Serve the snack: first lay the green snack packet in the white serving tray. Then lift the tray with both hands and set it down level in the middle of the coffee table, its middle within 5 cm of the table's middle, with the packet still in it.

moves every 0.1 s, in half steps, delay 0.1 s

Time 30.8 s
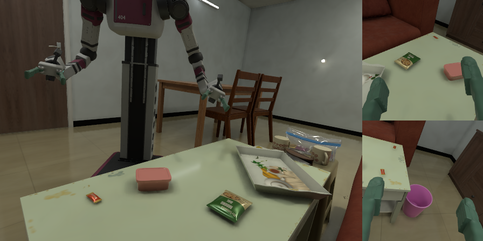C513 R372515440538529412410487457100e364481543 L542526459488528405407463501100e521473549

hold
L500496493500502500500
L503490482501508497500
L505482462501514495500
L508472439501520495500
L511462424503526494500
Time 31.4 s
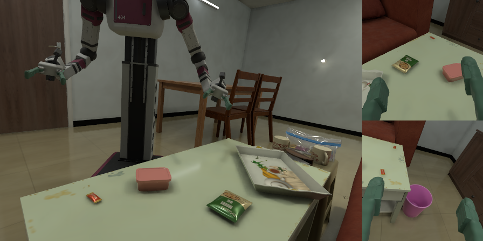C513 R372515440538529412410487457100e364481543 L543523453481529406407465508100e524472547

L512454414504530491500
L513452411505528488500
L511450412506526487500
L509448413508526486500
L509446413507524484500
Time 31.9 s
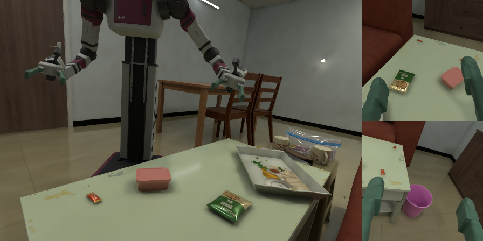C513 R372515440538529412410487457100e364481543 L546510429461537416409474531100e541469527

L508444416507522484500
L505440418509520483500
L503438419509518483500
L504438421510518482500
L503436422512516481500
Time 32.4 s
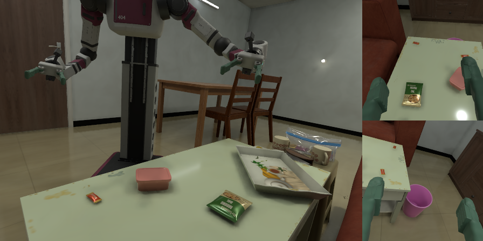C513 R372515440538529412410487457100e364481543 L548494406451550428413484548100e550461502

L499432424511514479500
L498430427511512479500
L497428428511510479500
L495430433511506479500
L495434440511504479500
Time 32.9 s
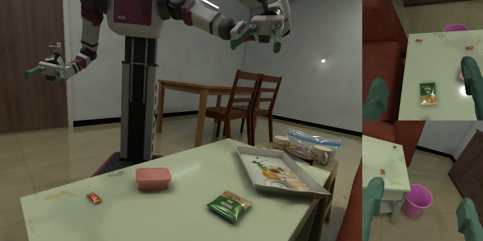C513 R372515439538529412410487458100e364481543 L548476385454566440418494557100e548447474

L494446455509502483500
L494462471505502488500
L498480485
L500492493501500497500
hold
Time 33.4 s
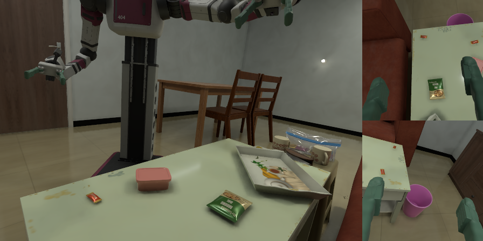C513 R372515440538529412410487457100e364481543 L547465376461574445419500558100e543434459

hold
hold
R500502500 L501502502
R500506500e500506500 L501508502e501508502
R500512500e498514501 L500514500e500514500
R500520500e498520501 L499518498e500520500
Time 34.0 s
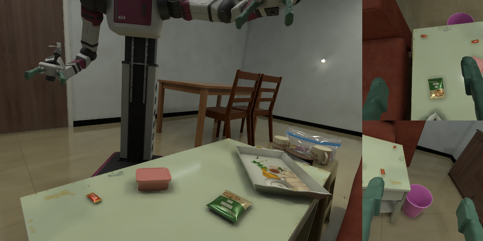C513 R372516439538529412410487457100e364482543 L547466376461574445419500558100e543435459

R500526500e500526500 L500524500e500526500
R500532500e500532500 L500532500e500532500
R500536500e500538500 L500538500e500538500
R500542500e500542500 L500542500e500542500
R500548500e502544499 L500548500e500546500
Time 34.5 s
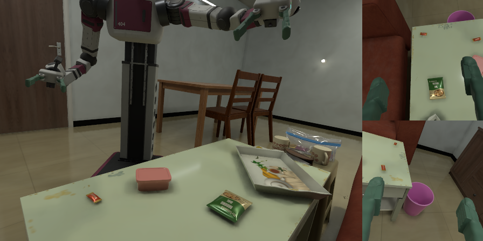C513 R372524439538529412410487457100e364490543 L547474376461574445419500558100e543443459

R500550500e503544498 L500550500e500546500
R500546500e502542499 L500546500e500544500
R500544500e502542499 L500542500e500542500
R498542501e500540500 L500540500e500542500
R498540501e500540500 L500540500e500540500
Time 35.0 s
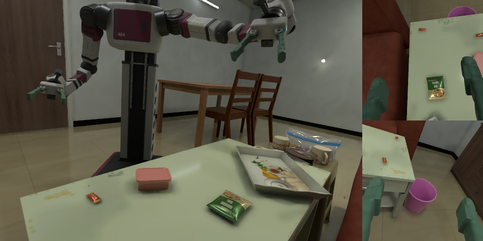C513 R372537439538529412410487457100e365502542 L547487376461574445419500558100e543455459

R500540500e500540500 L500540500e500540500
R501538502e500540500 L500538500e500540500
R500540500e500540500 L500540500e500542500
R500540500e498540501 L500538500e500540500
R500540500e500540500 L498540501e500542500
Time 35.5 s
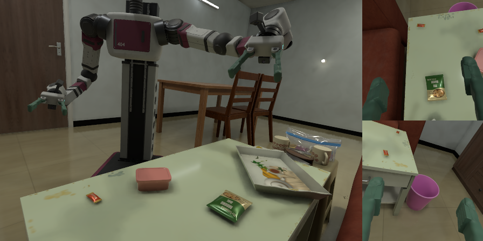C513 R372549440538529412410487457100e365513543 L547498376461574445419500558100e543466459

R500540500e500540500 L500540500e501540502
R500538500e500540500 L500538500e500540500
R500540500e500540500 L500540500e500540500
R498542501e500540500 L500540500e500542500
R500540500e500540500 L500540500e500540500
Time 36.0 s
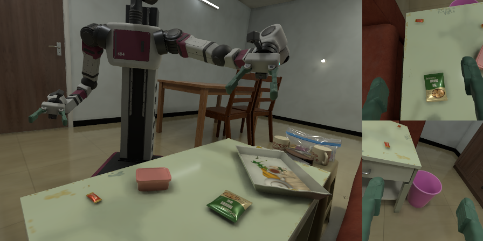C513 R372560439538529412410487457100e365525543 L547509376461574445419500558100e543477459

R500538500e500540500 L500538500e500540500
R500542500e500540500 L500542500e500542500
R500542500e500542500 L500542500e500542500
R500538500e498542501 L500540500e500542500
R500540500e498542501 L500540500e500542500
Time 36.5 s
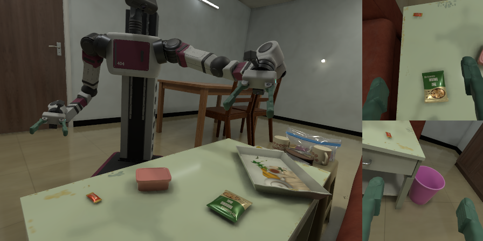C513 R372571439538529412410487457100e365536543 L547521376461574445419500558100e543489459

R500544500e502542499 L500542500e501544502
R500542500e502542499 L500542500e501542502
R500542500e500540500 L500542500e500542500
R500542500e500540500 L500542500e500542500
R500540500e500540500 L500538500e500540500
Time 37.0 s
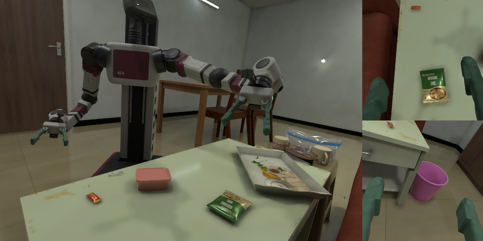C513 R372583439538529412410487457100e365548543 L547533376461574445419500558100e543501459

R500540500e498540501 L500538500e500540500
R500542500e500542500 L500542500e500542500
R500542500e500540500 L500542500e501542502
R500538500e500538500 L500540500e501540502
R500538500e500538500 L500538500e500540500
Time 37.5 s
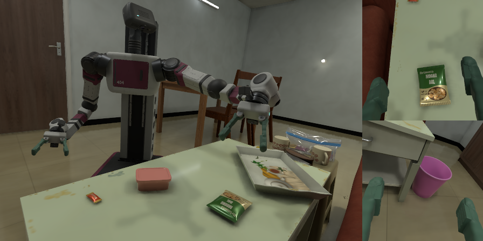C513 R372594439538529412410487457100e365559542 L547544376461574445419500558100e543512459

R499540503e498540501 L500538500e500540500
R498542501e498542501 L500540500e500542500
R500542500e500542500 L500542500e501542502
R500542500e502542499 L500542500e501542502
R500538500e500540500 L500540500e500540500
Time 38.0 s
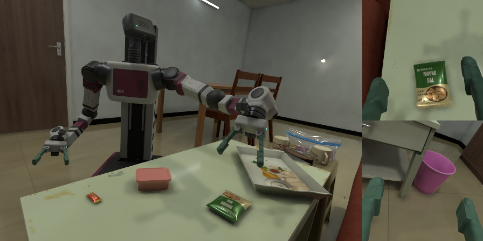C513 R371606440538529412410487457100e365570543 L547555376461574445419500558100e543523459

R500534500e497538502 L500534500e500538500
R500528500e496536505 L500528500e503536501
R500522500e497528502 L500520500e503528501
R500516500e498518501 L500514500e500518500
R500510500 L500510500
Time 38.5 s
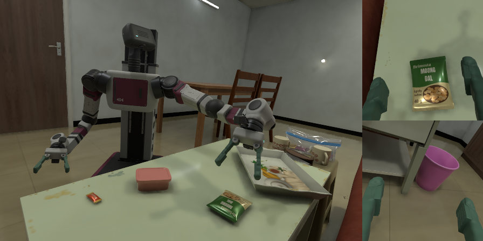C513 R372614440538529412410487457100e364580543 L547564376461574445419500558100e543533459

hold
hold
hold
hold
R500508500e500508500 L500508500e501510502
R500524500e500524500 L500524500e501526502
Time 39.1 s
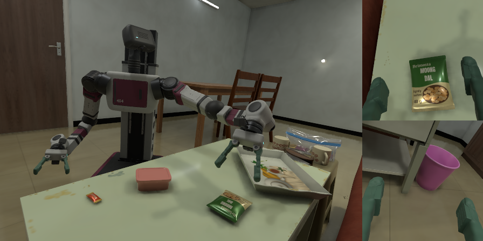C513 R372615440538529412410487457100e364581543 L547565376461574445419500558100e543534459

R500538500e500538500 L500538500e501538502
R500540500e500540500 L500540500e500540500
R500532500e498534501 L500530500e500534500
R500516500 L500514500
hold
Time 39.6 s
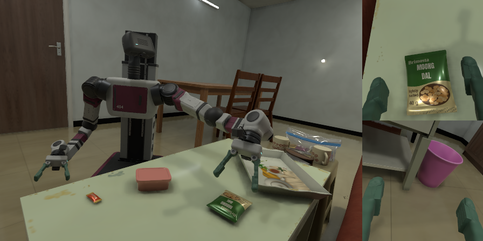C513 R372624439538529412410487457100e364590543 L547574376461574445419500558100e543543459

hold
hold
hold
L500510500
L497520499
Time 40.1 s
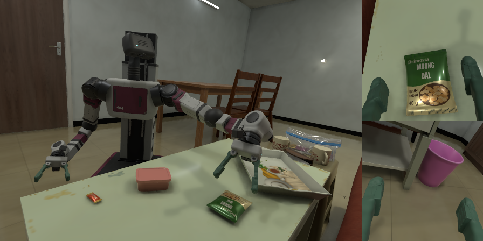C513 R372624439538529412410487457100e364590543 L547574376461574445419500558100e543543459

L496532498
L495542496
L498546497
L499544498
L500536500
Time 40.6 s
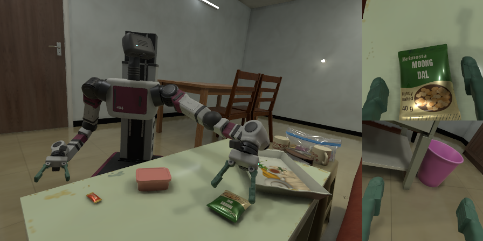C513 R372625439538529412410487457100e364591543 L546583375461574445419500558100e541547458

L500528500
L500516500
L499508498
hold
hold
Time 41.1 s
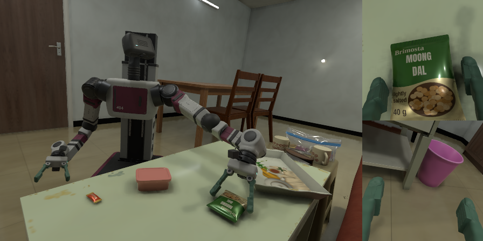C513 R372625439538529412410487457100e364591543 L546590375461574445419500558100e540549458

hold
L498500501500500500460
L500500500500500500460
L500500500500500500460
hold
hold
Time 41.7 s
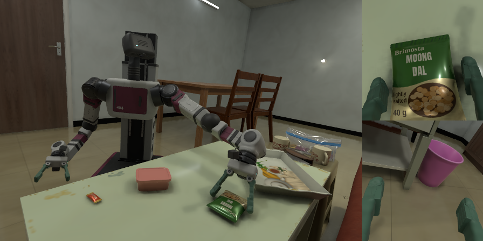C513 R372625439538529412410487457100e364591543 L546590375461574445419500558100e540549458

L501500502500500500460
L501500502500500500467
L500500500
hold
hold
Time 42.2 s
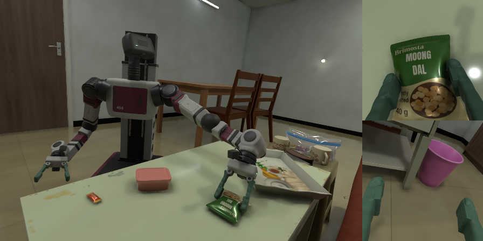C513 R372625439538529412410487457100e364591543 L546590375461574445419500558062e540549458

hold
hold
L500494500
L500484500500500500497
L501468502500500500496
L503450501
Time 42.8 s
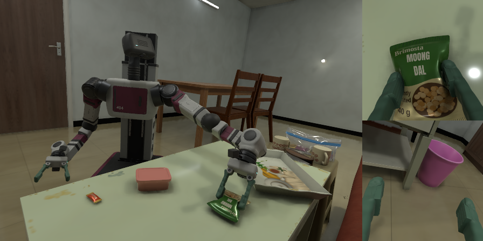C513 R372625439538529412410487457100e364591543 L546589375461574445419500558052e540548458

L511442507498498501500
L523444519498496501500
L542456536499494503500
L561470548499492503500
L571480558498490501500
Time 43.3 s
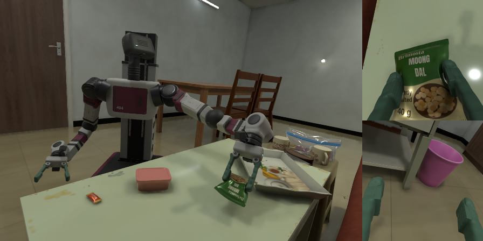C513 R372625440538529412410487457100e364591543 L551575379462573444417500556056e546544463

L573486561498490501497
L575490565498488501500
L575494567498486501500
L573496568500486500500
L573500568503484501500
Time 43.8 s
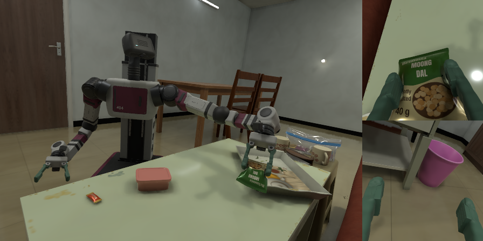C513 R372625439538529412410487457100e364591543 L572571397468572439411500546059e556542479

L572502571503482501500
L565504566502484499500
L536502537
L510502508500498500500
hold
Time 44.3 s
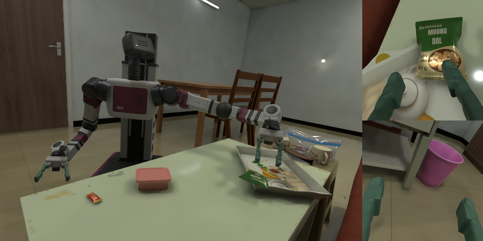C513 R372624440538529412410487457100e364591543 L589571414476573436406499534054e560539491

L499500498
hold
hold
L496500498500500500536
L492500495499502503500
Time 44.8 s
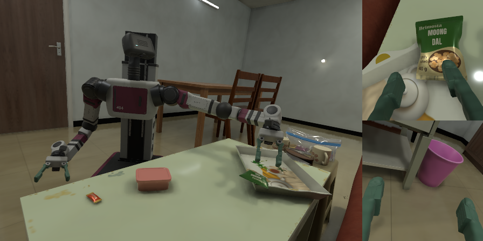C513 R372625440538529412410487458100e364591543 L588571413476573436406499534054e560539491

L489502493499504503500
L484502489499506503500
L477500485500508504500
L475502485499508505500
L476502484499508505500
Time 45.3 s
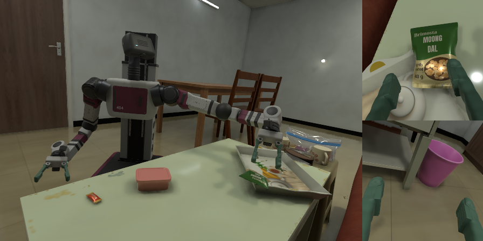C513 R372625439538529412410487457100e364591543 L585572411471572437408496538071e559540488

L476502484500508507500
L476504484500506504500
L477506485500506504500
L481512488500506504500
L485520490499504503500
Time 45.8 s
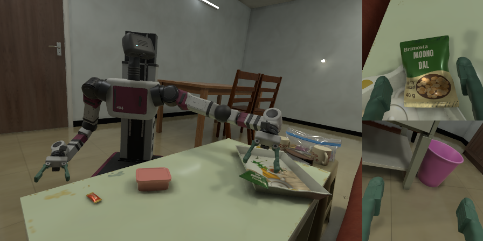C513 R372625439538529412410487457100e364591543 L578573406463570438411492544090e557541483

L491526493
L495530496
L496528498
L497522499
L500514500
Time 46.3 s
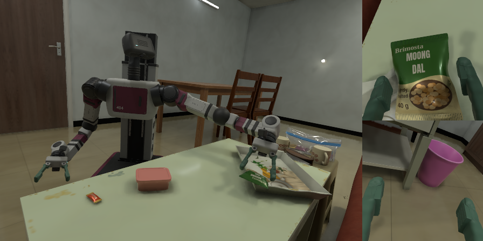C513 R372625439538529412410487457100e364591543 L576580404461569439412491546090e556545481

L500508500
hold
hold
hold
L500500500500502500460
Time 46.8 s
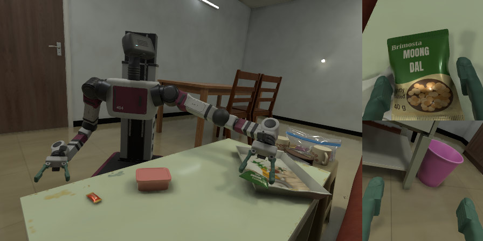C513 R372625439538529412410487457100e364591543 L575582404461569439412491546090e555546481

L500500500500502500460
L500500500500500500460
hold
hold
L500498500500500500460
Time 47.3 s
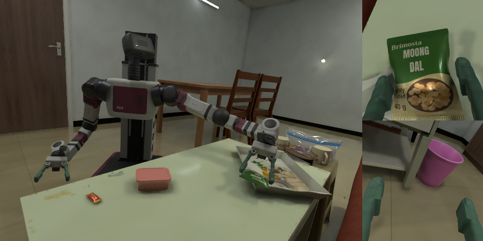C513 R372625439538529412410487457100e364591543 L575582404461569439412491546084e555546480

L500500500500500500466
hold
L500500500
hold
hold
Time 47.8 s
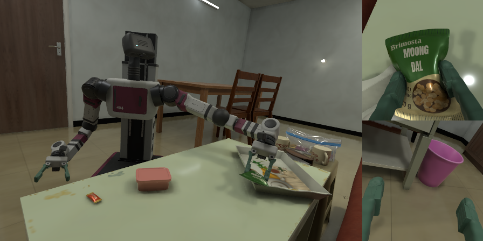C513 R372625439538529412410487457100e364591543 L575582404461569439412491546046e555546480

hold
L500496500
L500492500
L501484502
L503476505500498500500
L510476513502496499500
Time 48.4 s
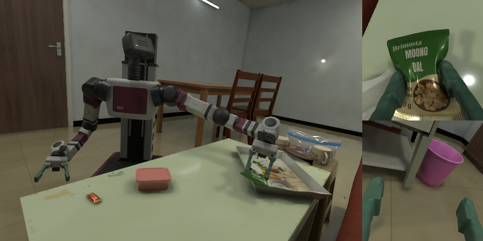C513 R372625439538529412410487457100e364591543 L576580405461569439412491546046e556545481

L520482523505492497500
L531490533507490496500
L539500542506486494500
L544506546508484493500
L545508548508484493500
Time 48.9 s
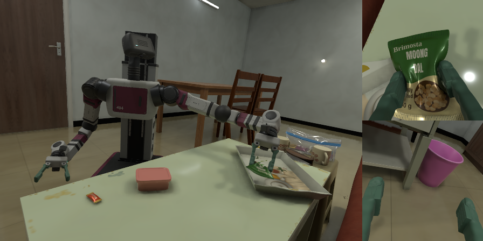C513 R372625439538529412410487457100e364591543 L582576412469573439408492538046e559542489

L545506548508484493500
L545506548508484493500
L545506548509484492500
L545508548509484492500
L542506547508486493500
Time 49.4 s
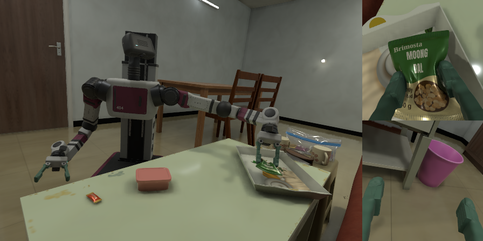C513 R372625439538529412410487457100e364591543 L595579425483579442403496523046e562538500

L539506542508486493500
L531504533507488496500
L520504523505492497500
L513502513
hold
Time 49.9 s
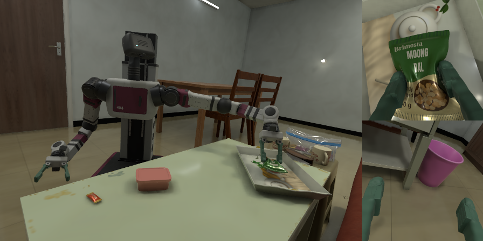C513 R372625439538529412410487457100e364591543 L603580435493583445401499512046e563534505

hold
L498500501500498500500
hold
hold
hold
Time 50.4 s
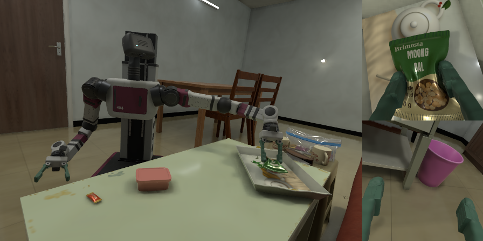C513 R372625440538529412410487457100e364591543 L604580436494584446401500510046e563534506

hold
hold
hold
L500508500
L500516500
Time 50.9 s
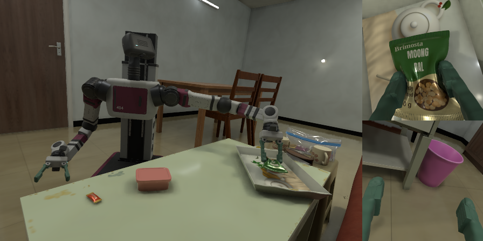C513 R372625440538529412410487457100e364591543 L604580436494584446401500510046e563534506

L500524500
L500530500
L500530500
L500524500
L500514500
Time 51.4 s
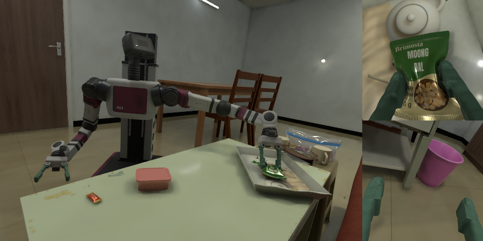C513 R372625439538529412410487457100e364591543 L604586436494584446401500510046e562538505

L500508500500500500540
L500504500500500500540
L500502500500500500540
L500502500500500500540
L500502500500500500540
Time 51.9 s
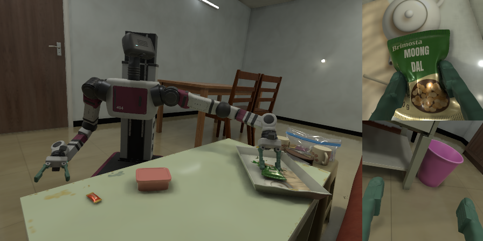C513 R372625439538529412410487457100e364591543 L604589436494584445401500510046e562540505

L500500500500500500539
hold
hold
hold
hold
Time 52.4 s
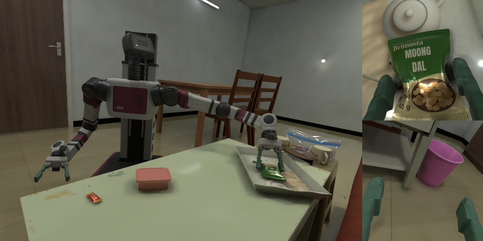C513 R372625439538529412410487457100e364591543 L604589436494584445401500510080e562540505

hold
hold
R500496500 L500496500
R500486500e500486500 L500488500e499488498
R500474500e502472499 L500474500e499474498
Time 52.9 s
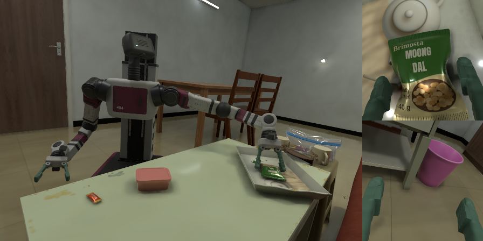C513 R372624439538529412410487457100e364590543 L604589436494584445401500510090e562540505

R500462500e500462500 L500460500e499462498
R500450500e495458503 L500450500e500454500
R500450500e495458503 L500450500e501454502
R500458500e498460501 L498458501e500458500
R500462500e502460499 L500462500e500460500
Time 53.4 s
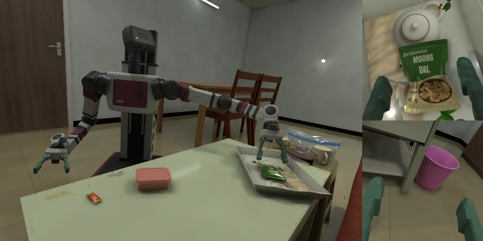C513 R372613439538529412410487457100e363580544 L605578436494584445401500510090e562529505

R500458500e500458500 L500458500e499458498
R500460500e500458500 L500458500e500458500
R500460500e500460500 L500458500e500458500
R500462500e502462499 L500462500e499462498
R500462500e500460500 L500462500e500462500
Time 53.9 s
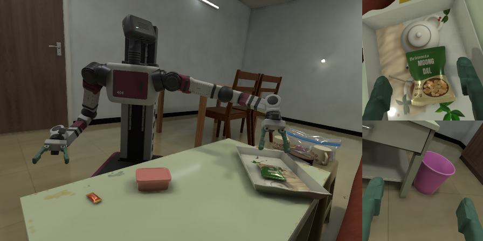C513 R372602440538529412410487457100e364569544 L605566436494584445401500510090e562518505

R500460500e500460500 L500460500e500460500
R500464500e502462499 L500464500e499462498
R500476500e507466496 L500476500e498472497
hold
hold
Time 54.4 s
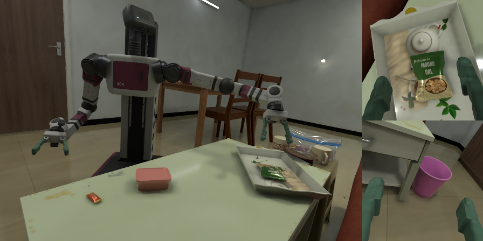C513 R372592440538529412410487457100e364558543 L605557436494584445401500510090e562508504

hold
hold
hold
L500484500500500500460
L500468500500500500460
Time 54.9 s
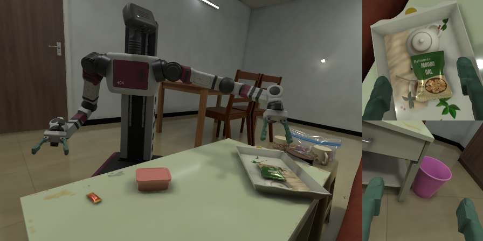C513 R372592439538529412410487457100e364558543 L605557436494584445401500510090e562508504

L500444500501502502460
L501422497
L501414497500500500460
L500418500500500500460
L500436500500500500460
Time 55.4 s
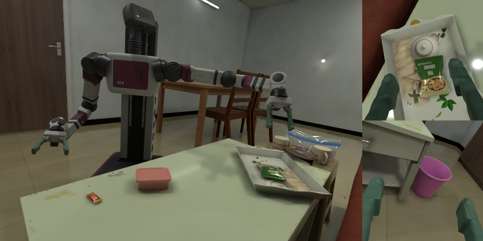C513 R372592439538529412410487457100e364558543 L605543436493584446401499511071e563498504

L499460498500500500467
L499482498
L500494500
hold
hold
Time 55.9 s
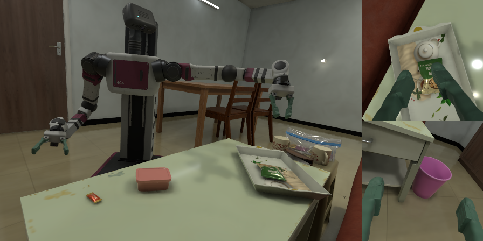C513 R372592439538529412410487457100e364558543 L605531436494584446401500511026e563492503

hold
L498500497
L496500486496496500500
L494500474489492504500
L491498461483488507500
L486496448478484511500
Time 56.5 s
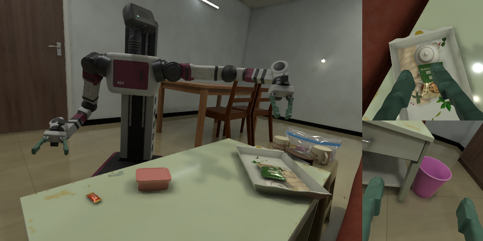C513 R372592439538529412410487457100e364558543 L604531433494582442400499508024e563493504

L480492440474480515500
L476490435469474523500
L475486434464470530500
L471484436462464539500
L473486442463458547500
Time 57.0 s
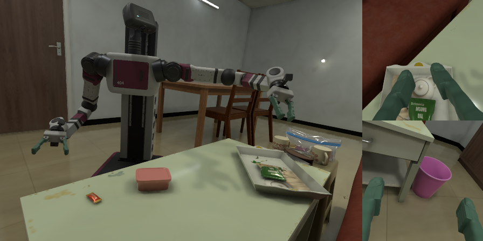C513 R372592439538529412410487457100e364558543 L599529418495566425402484492024e563497505

L476490451464454556500
L482496462465450567500
L487506475469446574500
L492522491476442577500
L495540508482440580500
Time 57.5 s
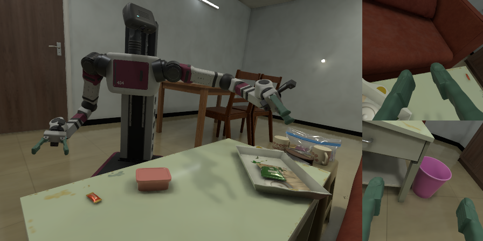C513 R372592439538529412410487457100e364558543 L592527405508536407441426467024e563504511

L495558524488440582500
L494574536495438582500
L486584548504438577500
L476592561510440571500
L467592570514444564500
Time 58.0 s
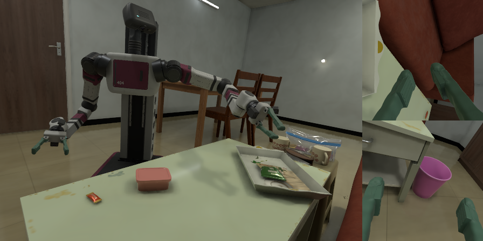C513 R372592439538529412410487457100e364558543 L590544412532544416531411466024e561510517

L460588575518450557500
L456580575520454549500
L457568572522460541500
L459556564521468532500
L464542554519476524500
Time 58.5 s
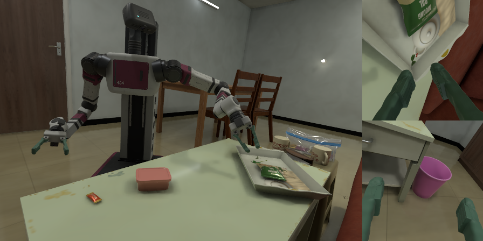C513 R372592439538529412410487457100e364558543 L579567432536573442582445483024e560514524

L473528541515482517500
L483518526509488511500
L491508512506494506500
hold
hold
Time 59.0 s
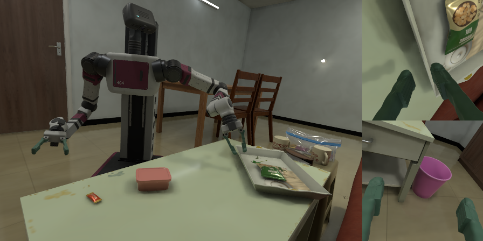C513 R372592440538529412410487457100e364558543 L572575442532584456591460491024e559515526

hold
hold
L503506498
L509512495
L514522492
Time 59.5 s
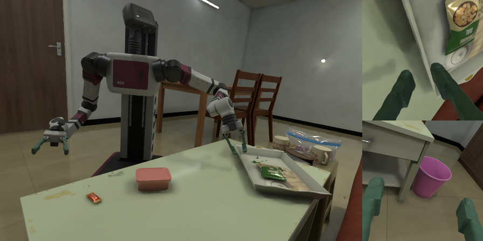C513 R372592440538529412410487457100e364558543 L572576441532584456591460491024e559516526

L516530488500502500500
L518536487
L516534488
L513528490
L512522493500500500476
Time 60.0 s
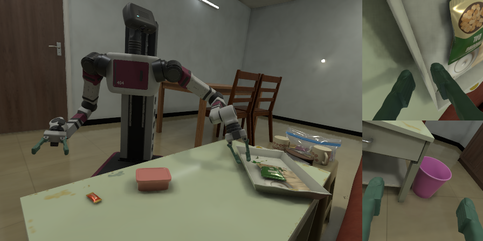C513 R372592439538529412410487457100e364558543 L577584438532584456591460490024e554529524

L509514495
L503508498
hold
L500500500
hold
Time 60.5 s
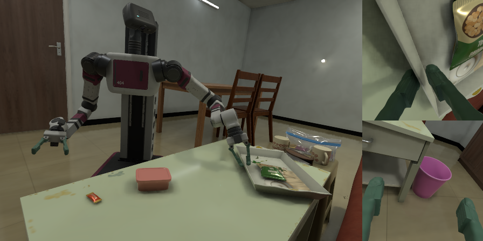C513 R372592440538529412410487457100e364558543 L578587437532584456591460490007e552533522

hold
hold
hold
hold
hold
L493500504
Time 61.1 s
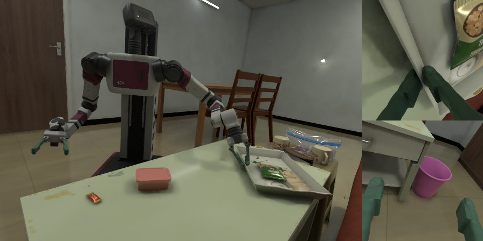C513 R372592439538529412410487457100e364558543 L578587437532584456591460490002e552533522

L485500509
L471500515498502501500
L460500519500504500500
L448500526500504500500
L438500529500504500500
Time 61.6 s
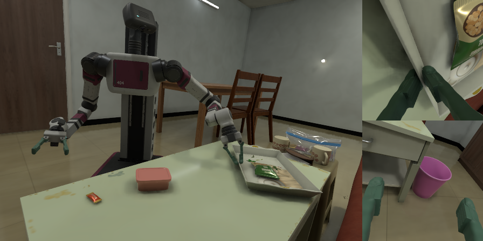C513 R372592439538529412410487457100e364558543 L572587440531584455591460488002e550534526

L436500529501504502500
L434500525
L433500521
L431500517
L431500513498498501500
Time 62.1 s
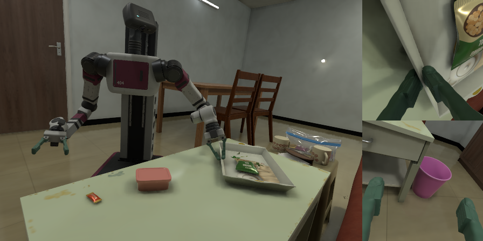C513 R372592439538529412410487457100e364558543 L553587448530584455590460486002e540544534

L431500506498494501500
L431500497499490503500
L431500490501488502500
L433500481500484500500
L434502471500480500500
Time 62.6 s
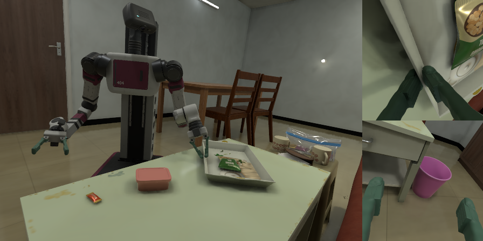C513 R372592440538529412410487457100e364558543 L534587448534584457591460493002e510563528

L440502461498476501500
L447502454498474501500
L457502447501472502500
L465500441501470502500
L476500440498470501500
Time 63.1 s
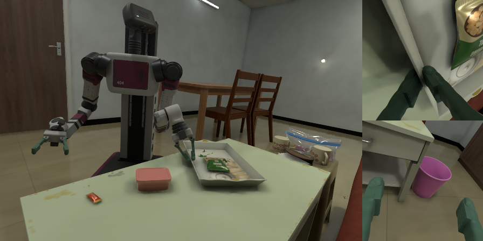C513 R372592440538529412410487458100e364558543 L520587436543584467590460516003e481568507

L483500440497470499500
L491500438497470499500
L496500438498470501500
L501500439498470501500
L504500440498470501500
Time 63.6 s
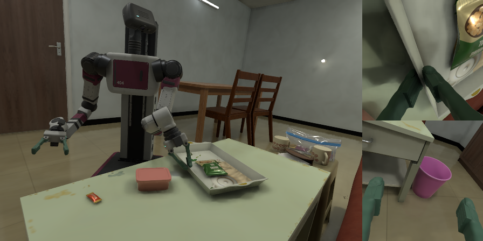C513 R372592440538529412410487457100e364558543 L517587419551584481582460541002e481564486

L508500439498470501500
L511500444498472501500
L511500452497476499500
L510500462497480499500
L507500473497484502500
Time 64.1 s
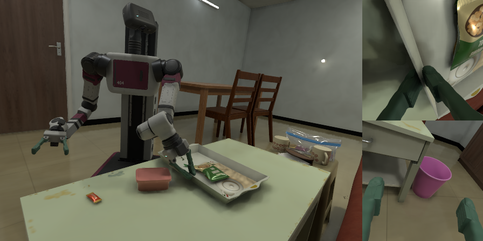C513 R372592439538529412410487457100e364558543 L519587404555584495568459561002e487555467

L506498483498490501500
hold
hold
L500498500497498499500
hold
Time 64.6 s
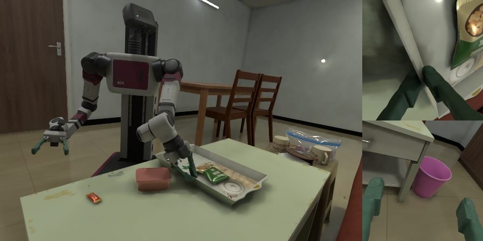C513 R372592439538529412410487457100e364558543 L520587401555584498565460565002e488551461

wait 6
L497498499498498501500
L495498499498496501500
L494498501499494498500
L494498501499494498518
hold
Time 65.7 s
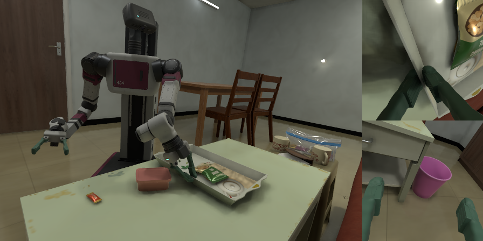C513 R372592439538529412410487457100e364558543 L520587401555584499563460566002e488551461

L498498501498498501500
L500500500
hold
hold
R502498499500500500460
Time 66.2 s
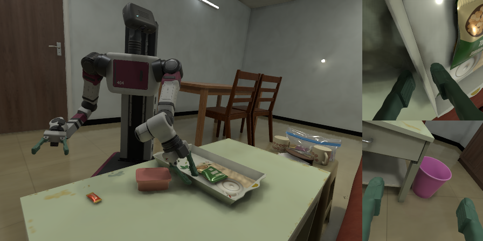C513 R372592439538529412410487457100e364558543 L519587401555584499562460568024e487550460

R508492498501496497460 L496494500
R519486493502492496460 L492484498
R534474487503484494500 L484470493
R547462481506478490460 L481456488499500498500
R558456477509474488460 L492448479495502496500
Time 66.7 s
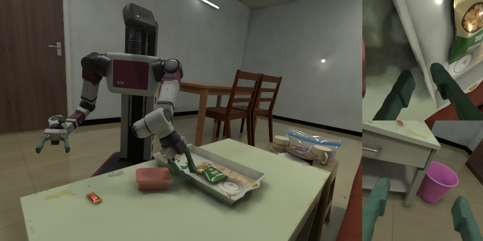C513 R377588437546529416414492450082e362558541 L517582400555584499562460568024e486549459

R565452476512472488460 L512448470490504492500
R567446476513470490460 L540452458485506486500
R570444477513472490464 L562458452480508482500
R570442477515474491500 L575458451476512479500
R573440478517474493500 L580456450475514478500
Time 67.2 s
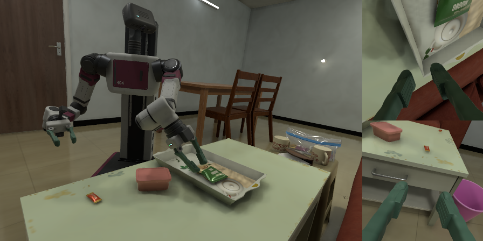C513 R396574431568532434429507430037e356560528 L526569389564576485561462569024e489545455

R573438478518474494500 L579452453476514475500
R576434478520476495500 L577448454479514473500
R575432481521478497500 L574442456479516473500
R573430482521480499500 L569438459481516472500
R574428484522482501500 L565436464483516471500
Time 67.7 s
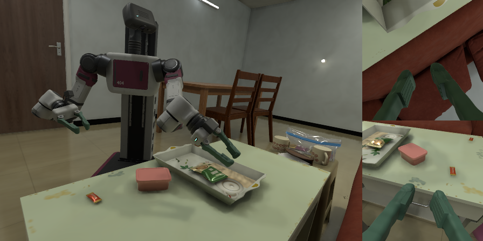C513 R416557425581539457446523419023e357562503 L547554377576553462561462569024e500544454

R572428485523484500500 L561434466484518472500
R572428488524486502500 L557432471485518471500
R571428490523488503500 L552430474487518470500
R570426493522488506500 L546430475489518469500
R570426496522488506500 L541430478489518469500
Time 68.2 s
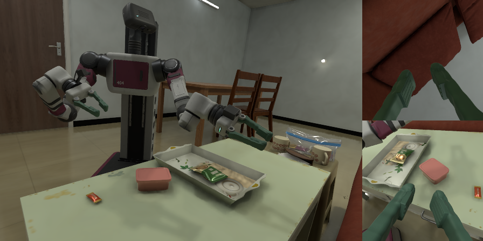C513 R436537422585548477456539419023e371556472 L563535368579526444561454565024e511541455

R571426498523490507500 L535430481492520470500
R570426500524492509500 L532430483494520471500
R569426503522492510500 L526430485494518471500
R569426506522494510500 L521432485496518470500
R568426509522496513500 L516436488498520469500
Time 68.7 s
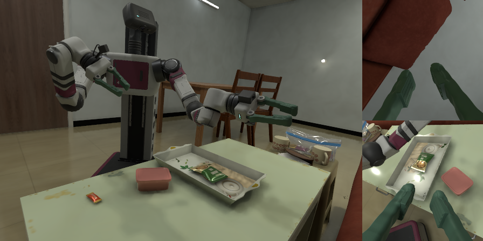C513 R455516422581559497459553426023e390537450 L572516363572500430556441557024e522537457

R567428511520496514500 L514438492498520469500
R568428513519498517500 L512440493501518469500
R567428516519500517500 L508444493502518468500
R561432517516502516500 L502448496502518468500
R551440516512504516500 L502452499503518470500
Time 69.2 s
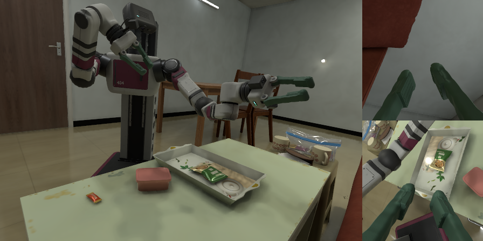C513 R474497425571570512451560436023e408510440 L575500360555482419545425548024e531532459

R538456513507504512500 L499458498505518474500
R524474509504504507500 L497464499506514475500
R511488503 L496476500503510482500
L496484500503508489500
hold
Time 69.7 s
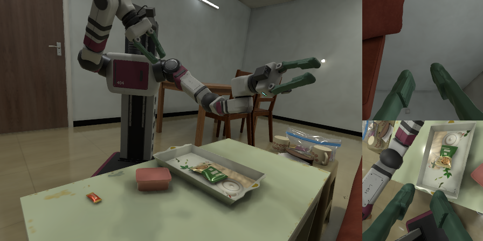C513 R482488428564575514444559441023e415493440 L575491360539475412534414539024e538527462

hold
hold
L500498500500500500500
L500494500501502495500
L497486502503506489500
L496480505506510483500
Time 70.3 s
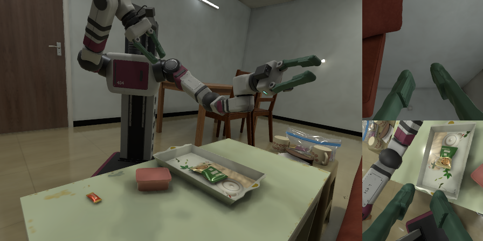C513 R482488428565575514445559441023e415494440 L574490360537475411532413537024e539526463

L494474506510514473500
L491472508515518466500
L489474513520522463500
L489480521524524458500
L489488528529526455500
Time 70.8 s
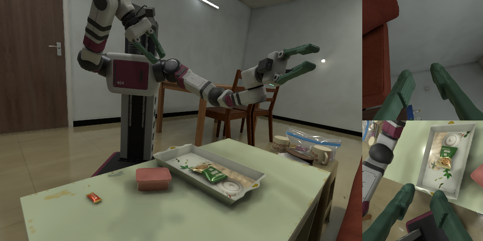C513 R482488428565575514445559441023e415494440 L572483362517479404512403524024e546519467

L492498537535526454500
L499508549541524452500
L509518562547524454500
L517524576552522458500
L522526589555518460500
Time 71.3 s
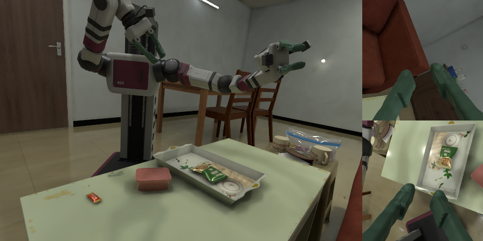C513 R482488428565575514445559441023e415494440 L572484374491513401470405491024e556504477

L527524600557514466500
L530520610555510472500
L529514615554508477500
L526506615553504483500
L522500608546502487500
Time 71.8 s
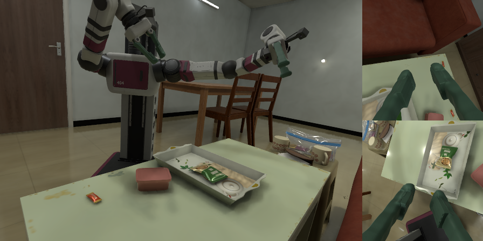C513 R482488428565575514445559441023e415494440 L579490402491562422441434453024e560486489

L516496598541500490500
L509496583534498494500
L505494564526498496500
L502496543518498499500
L499498522
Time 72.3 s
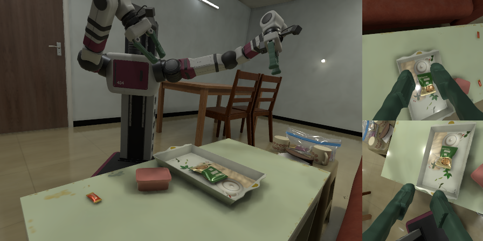C513 R482488428565575514445559441023e415494440 L584488426498585448437459434024e559476496

hold
hold
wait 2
L500500500
hold
L500502500
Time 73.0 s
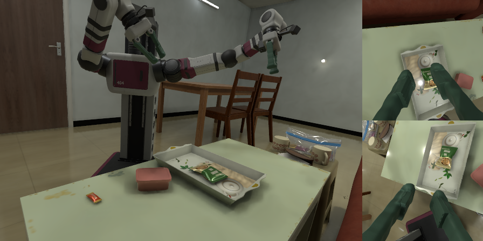C513 R482488428565575514445559441023e415494440 L584488429498587451437461433024e559475497

hold
hold
hold
hold
R500504500 L500504500e500508496
R500512500e500514500 L500512500e500516496
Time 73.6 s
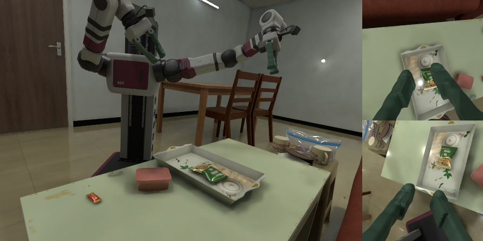C513 R482488428565575514445559441023e415494440 L584489429498587451438461433024e559474497

R499520498e500520500 L500520500e499520498
R497526499e499528498 L500526500e500526500
R498534501e500534500 L498534501e500534500
R500540500e500540500 L498540501e500542500
R500546500e500546500 L500546500e499542503
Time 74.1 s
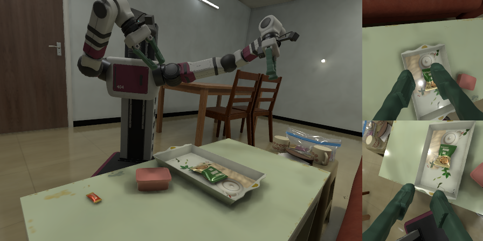C513 R481495428565575514445559441023e415500440 L584495429498587451437461433024e559481497

R500550500e500550500 L500552500e500536512
R500552500e501554502 L498554501e498532515
R501548502e500550500 L498548501e498536508
R501544502e500544500 L498542501e499544498
R500544500e500544500 L500542500e501544497
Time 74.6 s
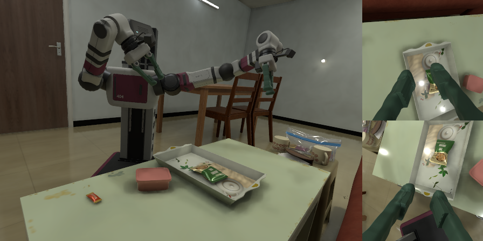C513 R482509428565575514445559441023e415514441 L584509429498587451438461432024e559492499

R498542501e500544500 L500544500e500542500
R498542501e500544500 L499542503e500542500
R500542500e500544500 L498542501e500544500
R500544500e500544500 L500544500e502544499
R500544500e500544500 L500546500e500544500
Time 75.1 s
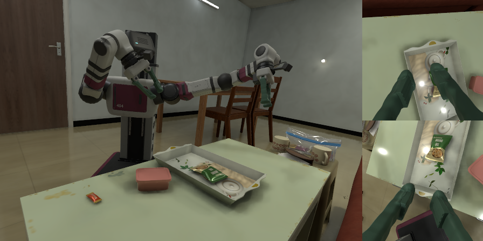C513 R482521428565575514445559441023e415526440 L584521429498587451438461433024e559504499

R500546500e500546500 L500546500e500544500
R500544500e500546500 L498544501e500542500
R498542501e500542500 L498542501e501546497
R498542501e500542500 L500542500e501546497
R500544500e500544500 L500544500e500544500
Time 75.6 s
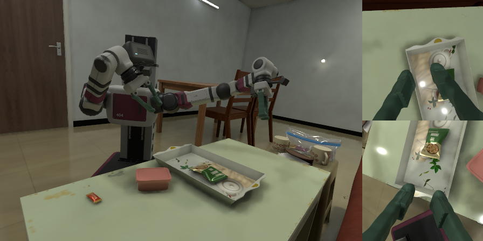C513 R482533428565575514445559441023e415539440 L584533429498587451437461433024e559517499

R500544500e500544500 L501544502e500542500
R500544500e500544500 L498544501e500542500
R500544500e500544500 L498544501e500544500
R500542500e500544500 L500542500e501546497
R500540500e500542500 L500540500e501546497
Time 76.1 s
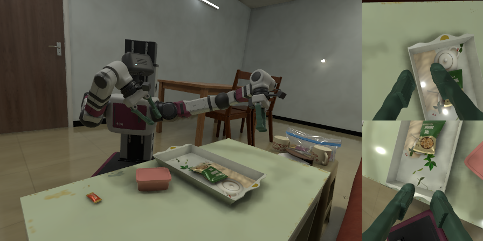C513 R482546428565575514445559441023e415551441 L584546429498587451438461433024e559529499

R500544500e500544500 L498544501e500542500
R498546501e500546500 L498546501e500542500
R498544501e500544500 L500544500e501544497
R500542500e500542500 L500542500e501546497
R500544500e500544500 L500544500e500542500
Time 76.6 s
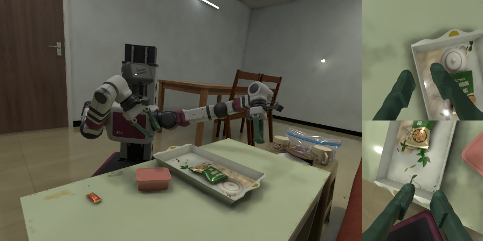C513 R482558428565575514445559441023e415563441 L584558429498587451438461433024e559541499

R500544500e500544500 L498544501e500542500
R500544500e500544500 L498542501e500544500
R500538500e500540500 L500540500e501548495
R500532500e499534498 L501534502e501552486
R500526500e499526498 L500526500e501544486
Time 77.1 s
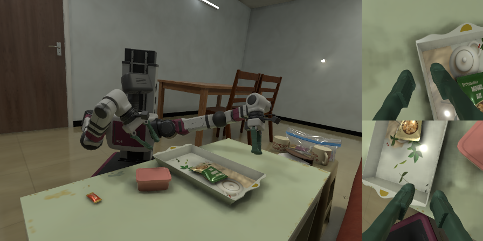C513 R482570428565575514445559441023e415575440 L584570429498587451438461433024e559554499

R500520500e500520500 L500520500e500528493
R497512499 L500512500e501514497
hold
R500502500
hold
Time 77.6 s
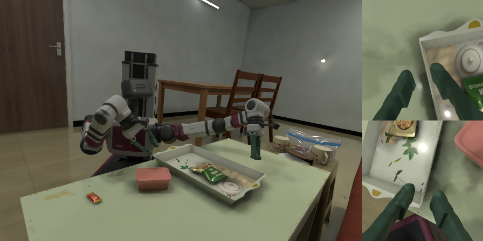C513 R481574428565575514445559441023e415579440 L584574429498587451438461433024e559561497

hold
hold
R503508501 L499506498
R506516503 L496514493502502499500
R513526506 L495526487
R518534508502502499500 L493534481499502498500
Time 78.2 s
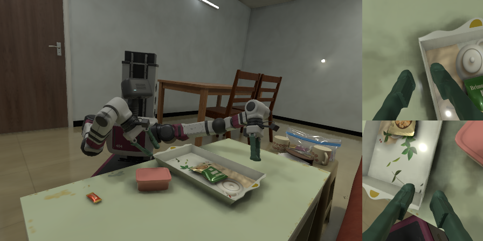C513 R483577428565575514445559441023e415581441 L583576428498587451437461433024e559561497

R520538507 L495538480
R520536507 L493536481
R518530508 L494530482
R513524506500500500476 L496522486500500500476
R506516503 L497514490
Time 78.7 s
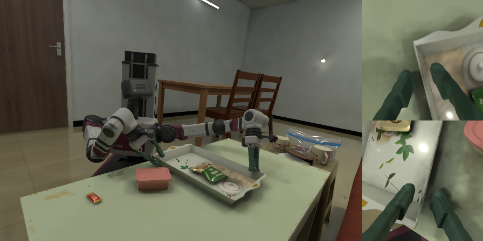C513 R488586430565574514444560442023e419590444 L582586423499587451436462433024e560563499

R504510502 L497508495
L499504498
hold
L500500500
hold
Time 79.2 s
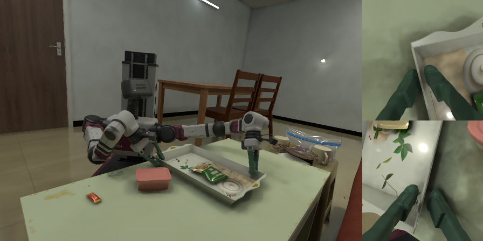C513 R489588431565574514444560442010e420592445 L581588422498587451436462433003e560565498

hold
hold
hold
hold
R500494500 L500494500
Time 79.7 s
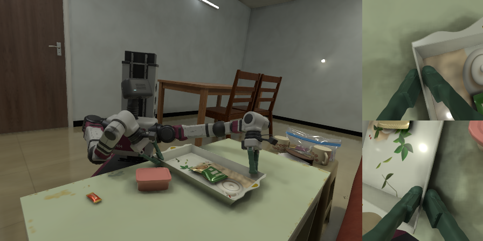C513 R489588431565574514445559441003e420592445 L581588422498587451437461433002e560565498

R499488498 L500488500
R499478498 L500476500
R500464500 L500464500
R500452500 L502454499
R501446497 L502446496
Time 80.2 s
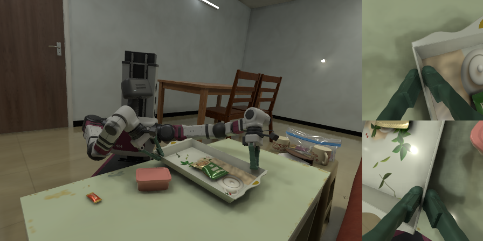C513 R489582431564575514444559441002e420587444 L581582422498588452436461433002e560566494

R502450492 L506450490
R505458485498504497500 L506460483
R508474479 L510474473498502497500
R511488475501504497500 L511486468
R512504477501506497500 L512502470499502498500
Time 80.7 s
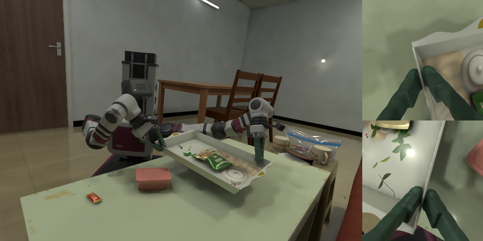C513 R491572427565575513444559442002e420574443 L583572417497587452436461434002e556562480

R509518481 L510516473499502498500
R508532486 L508530482
R505540492 L506540490
R502544496 L504544495
R499542498500502500500 L502542499
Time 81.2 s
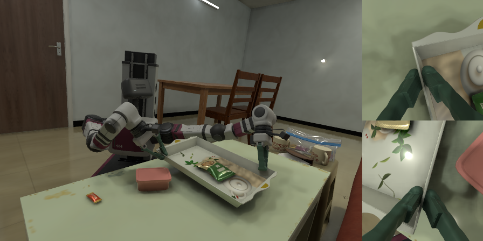C513 R493580423566574512444559443002e420577443 L585580412497587452435462434002e554564476

R498532501 L498532501499502498500
R498522501 L499522503
R498516501 L499514503
R498510501 L499508503
R497504499
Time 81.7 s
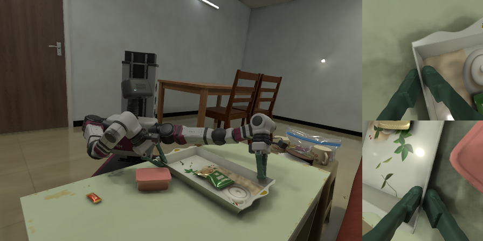C513 R493587423566574511444559442003e420586444 L585588412498587451435461435002e557570480

hold
hold
R500500500503502501518 L500500500500502500518
hold
hold
hold
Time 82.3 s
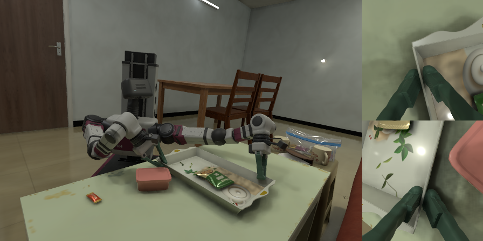C513 R493588423566574511444559442003e420586444 L585588412497587451434461435008e557570480

hold
hold
hold
hold
R497496499 L499496503
R495492499 L500492504
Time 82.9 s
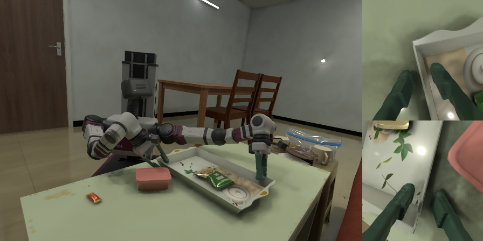C513 R493588423566574512443559443024e420586444 L585588412497587451434461435024e557570480

R489480497 L503482510
R480466493 L506472515
R472450496 L506462522
R466440502 L504456530
R461436509 L495460535
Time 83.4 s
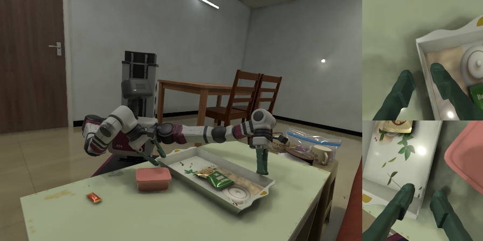C513 R489580422566574512443559443024e418580442 L586582415497587451434461435024e557567481

R462438518 L485470537
R470450520 L481482535
R480468517 L480494526
R487482510 L483500515
hold
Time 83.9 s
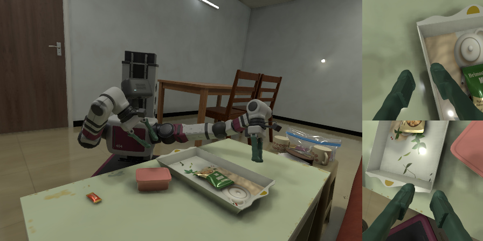C513 R480566426566574511443559443024e413572440 L583575424498587451434462435024e559564490

hold
hold
R497498499500500500540 L502494503500498500540
R494494497499500498540 L505486509499498498540
R488490495501500497540 L506476515496498498540
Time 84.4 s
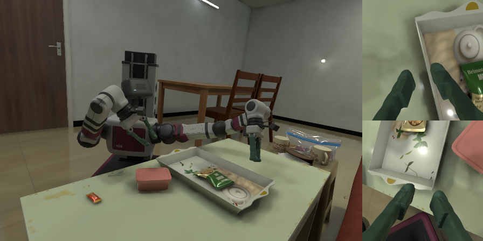C513 R479565426566574512443559443024e413571440 L582575425498587451434462435024e559564492

R483486494501500497540 L509468520496498498540
R480484493500502496540 L514462527496498498540
R477484493499502494540 L513460530495498496540
R478484494500500496540 L513462530495498496540
R481484495501500497540 L511466526495498499540
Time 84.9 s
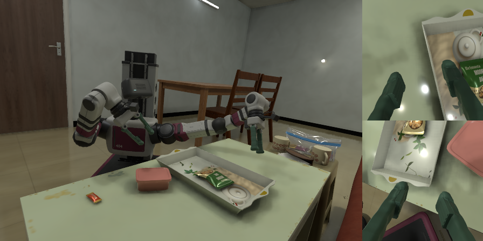C513 R474561425569572511445561444045e408571438 L585566431501585448435461435058e558559495

R486488496501500497540 L508476521497498499533
R492494498499500498537 L504486514499498498500
L503494505
hold
hold
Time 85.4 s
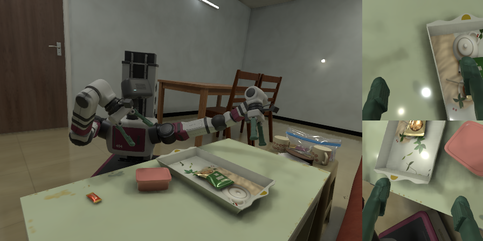C513 R471559424570570511446562443090e406569438 L587560436503584445435460435100e558556497

hold
hold
hold
hold
hold
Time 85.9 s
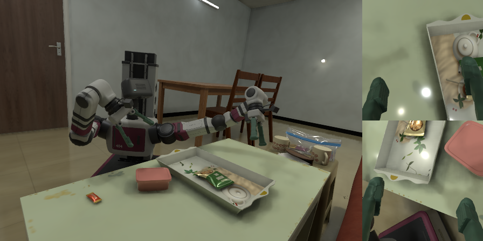C513 R471559424570571511446562443100e406569438 L587560436503584445435460435100e558556497

hold
hold
hold
hold
hold
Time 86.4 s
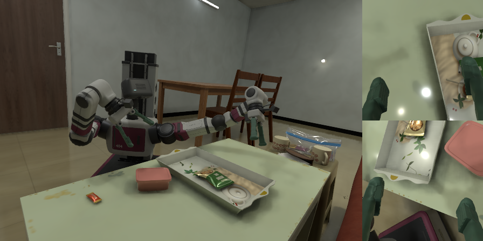C513 R471559424570571511446562443100e406569438 L587560436503584445435460435100e558556497

done
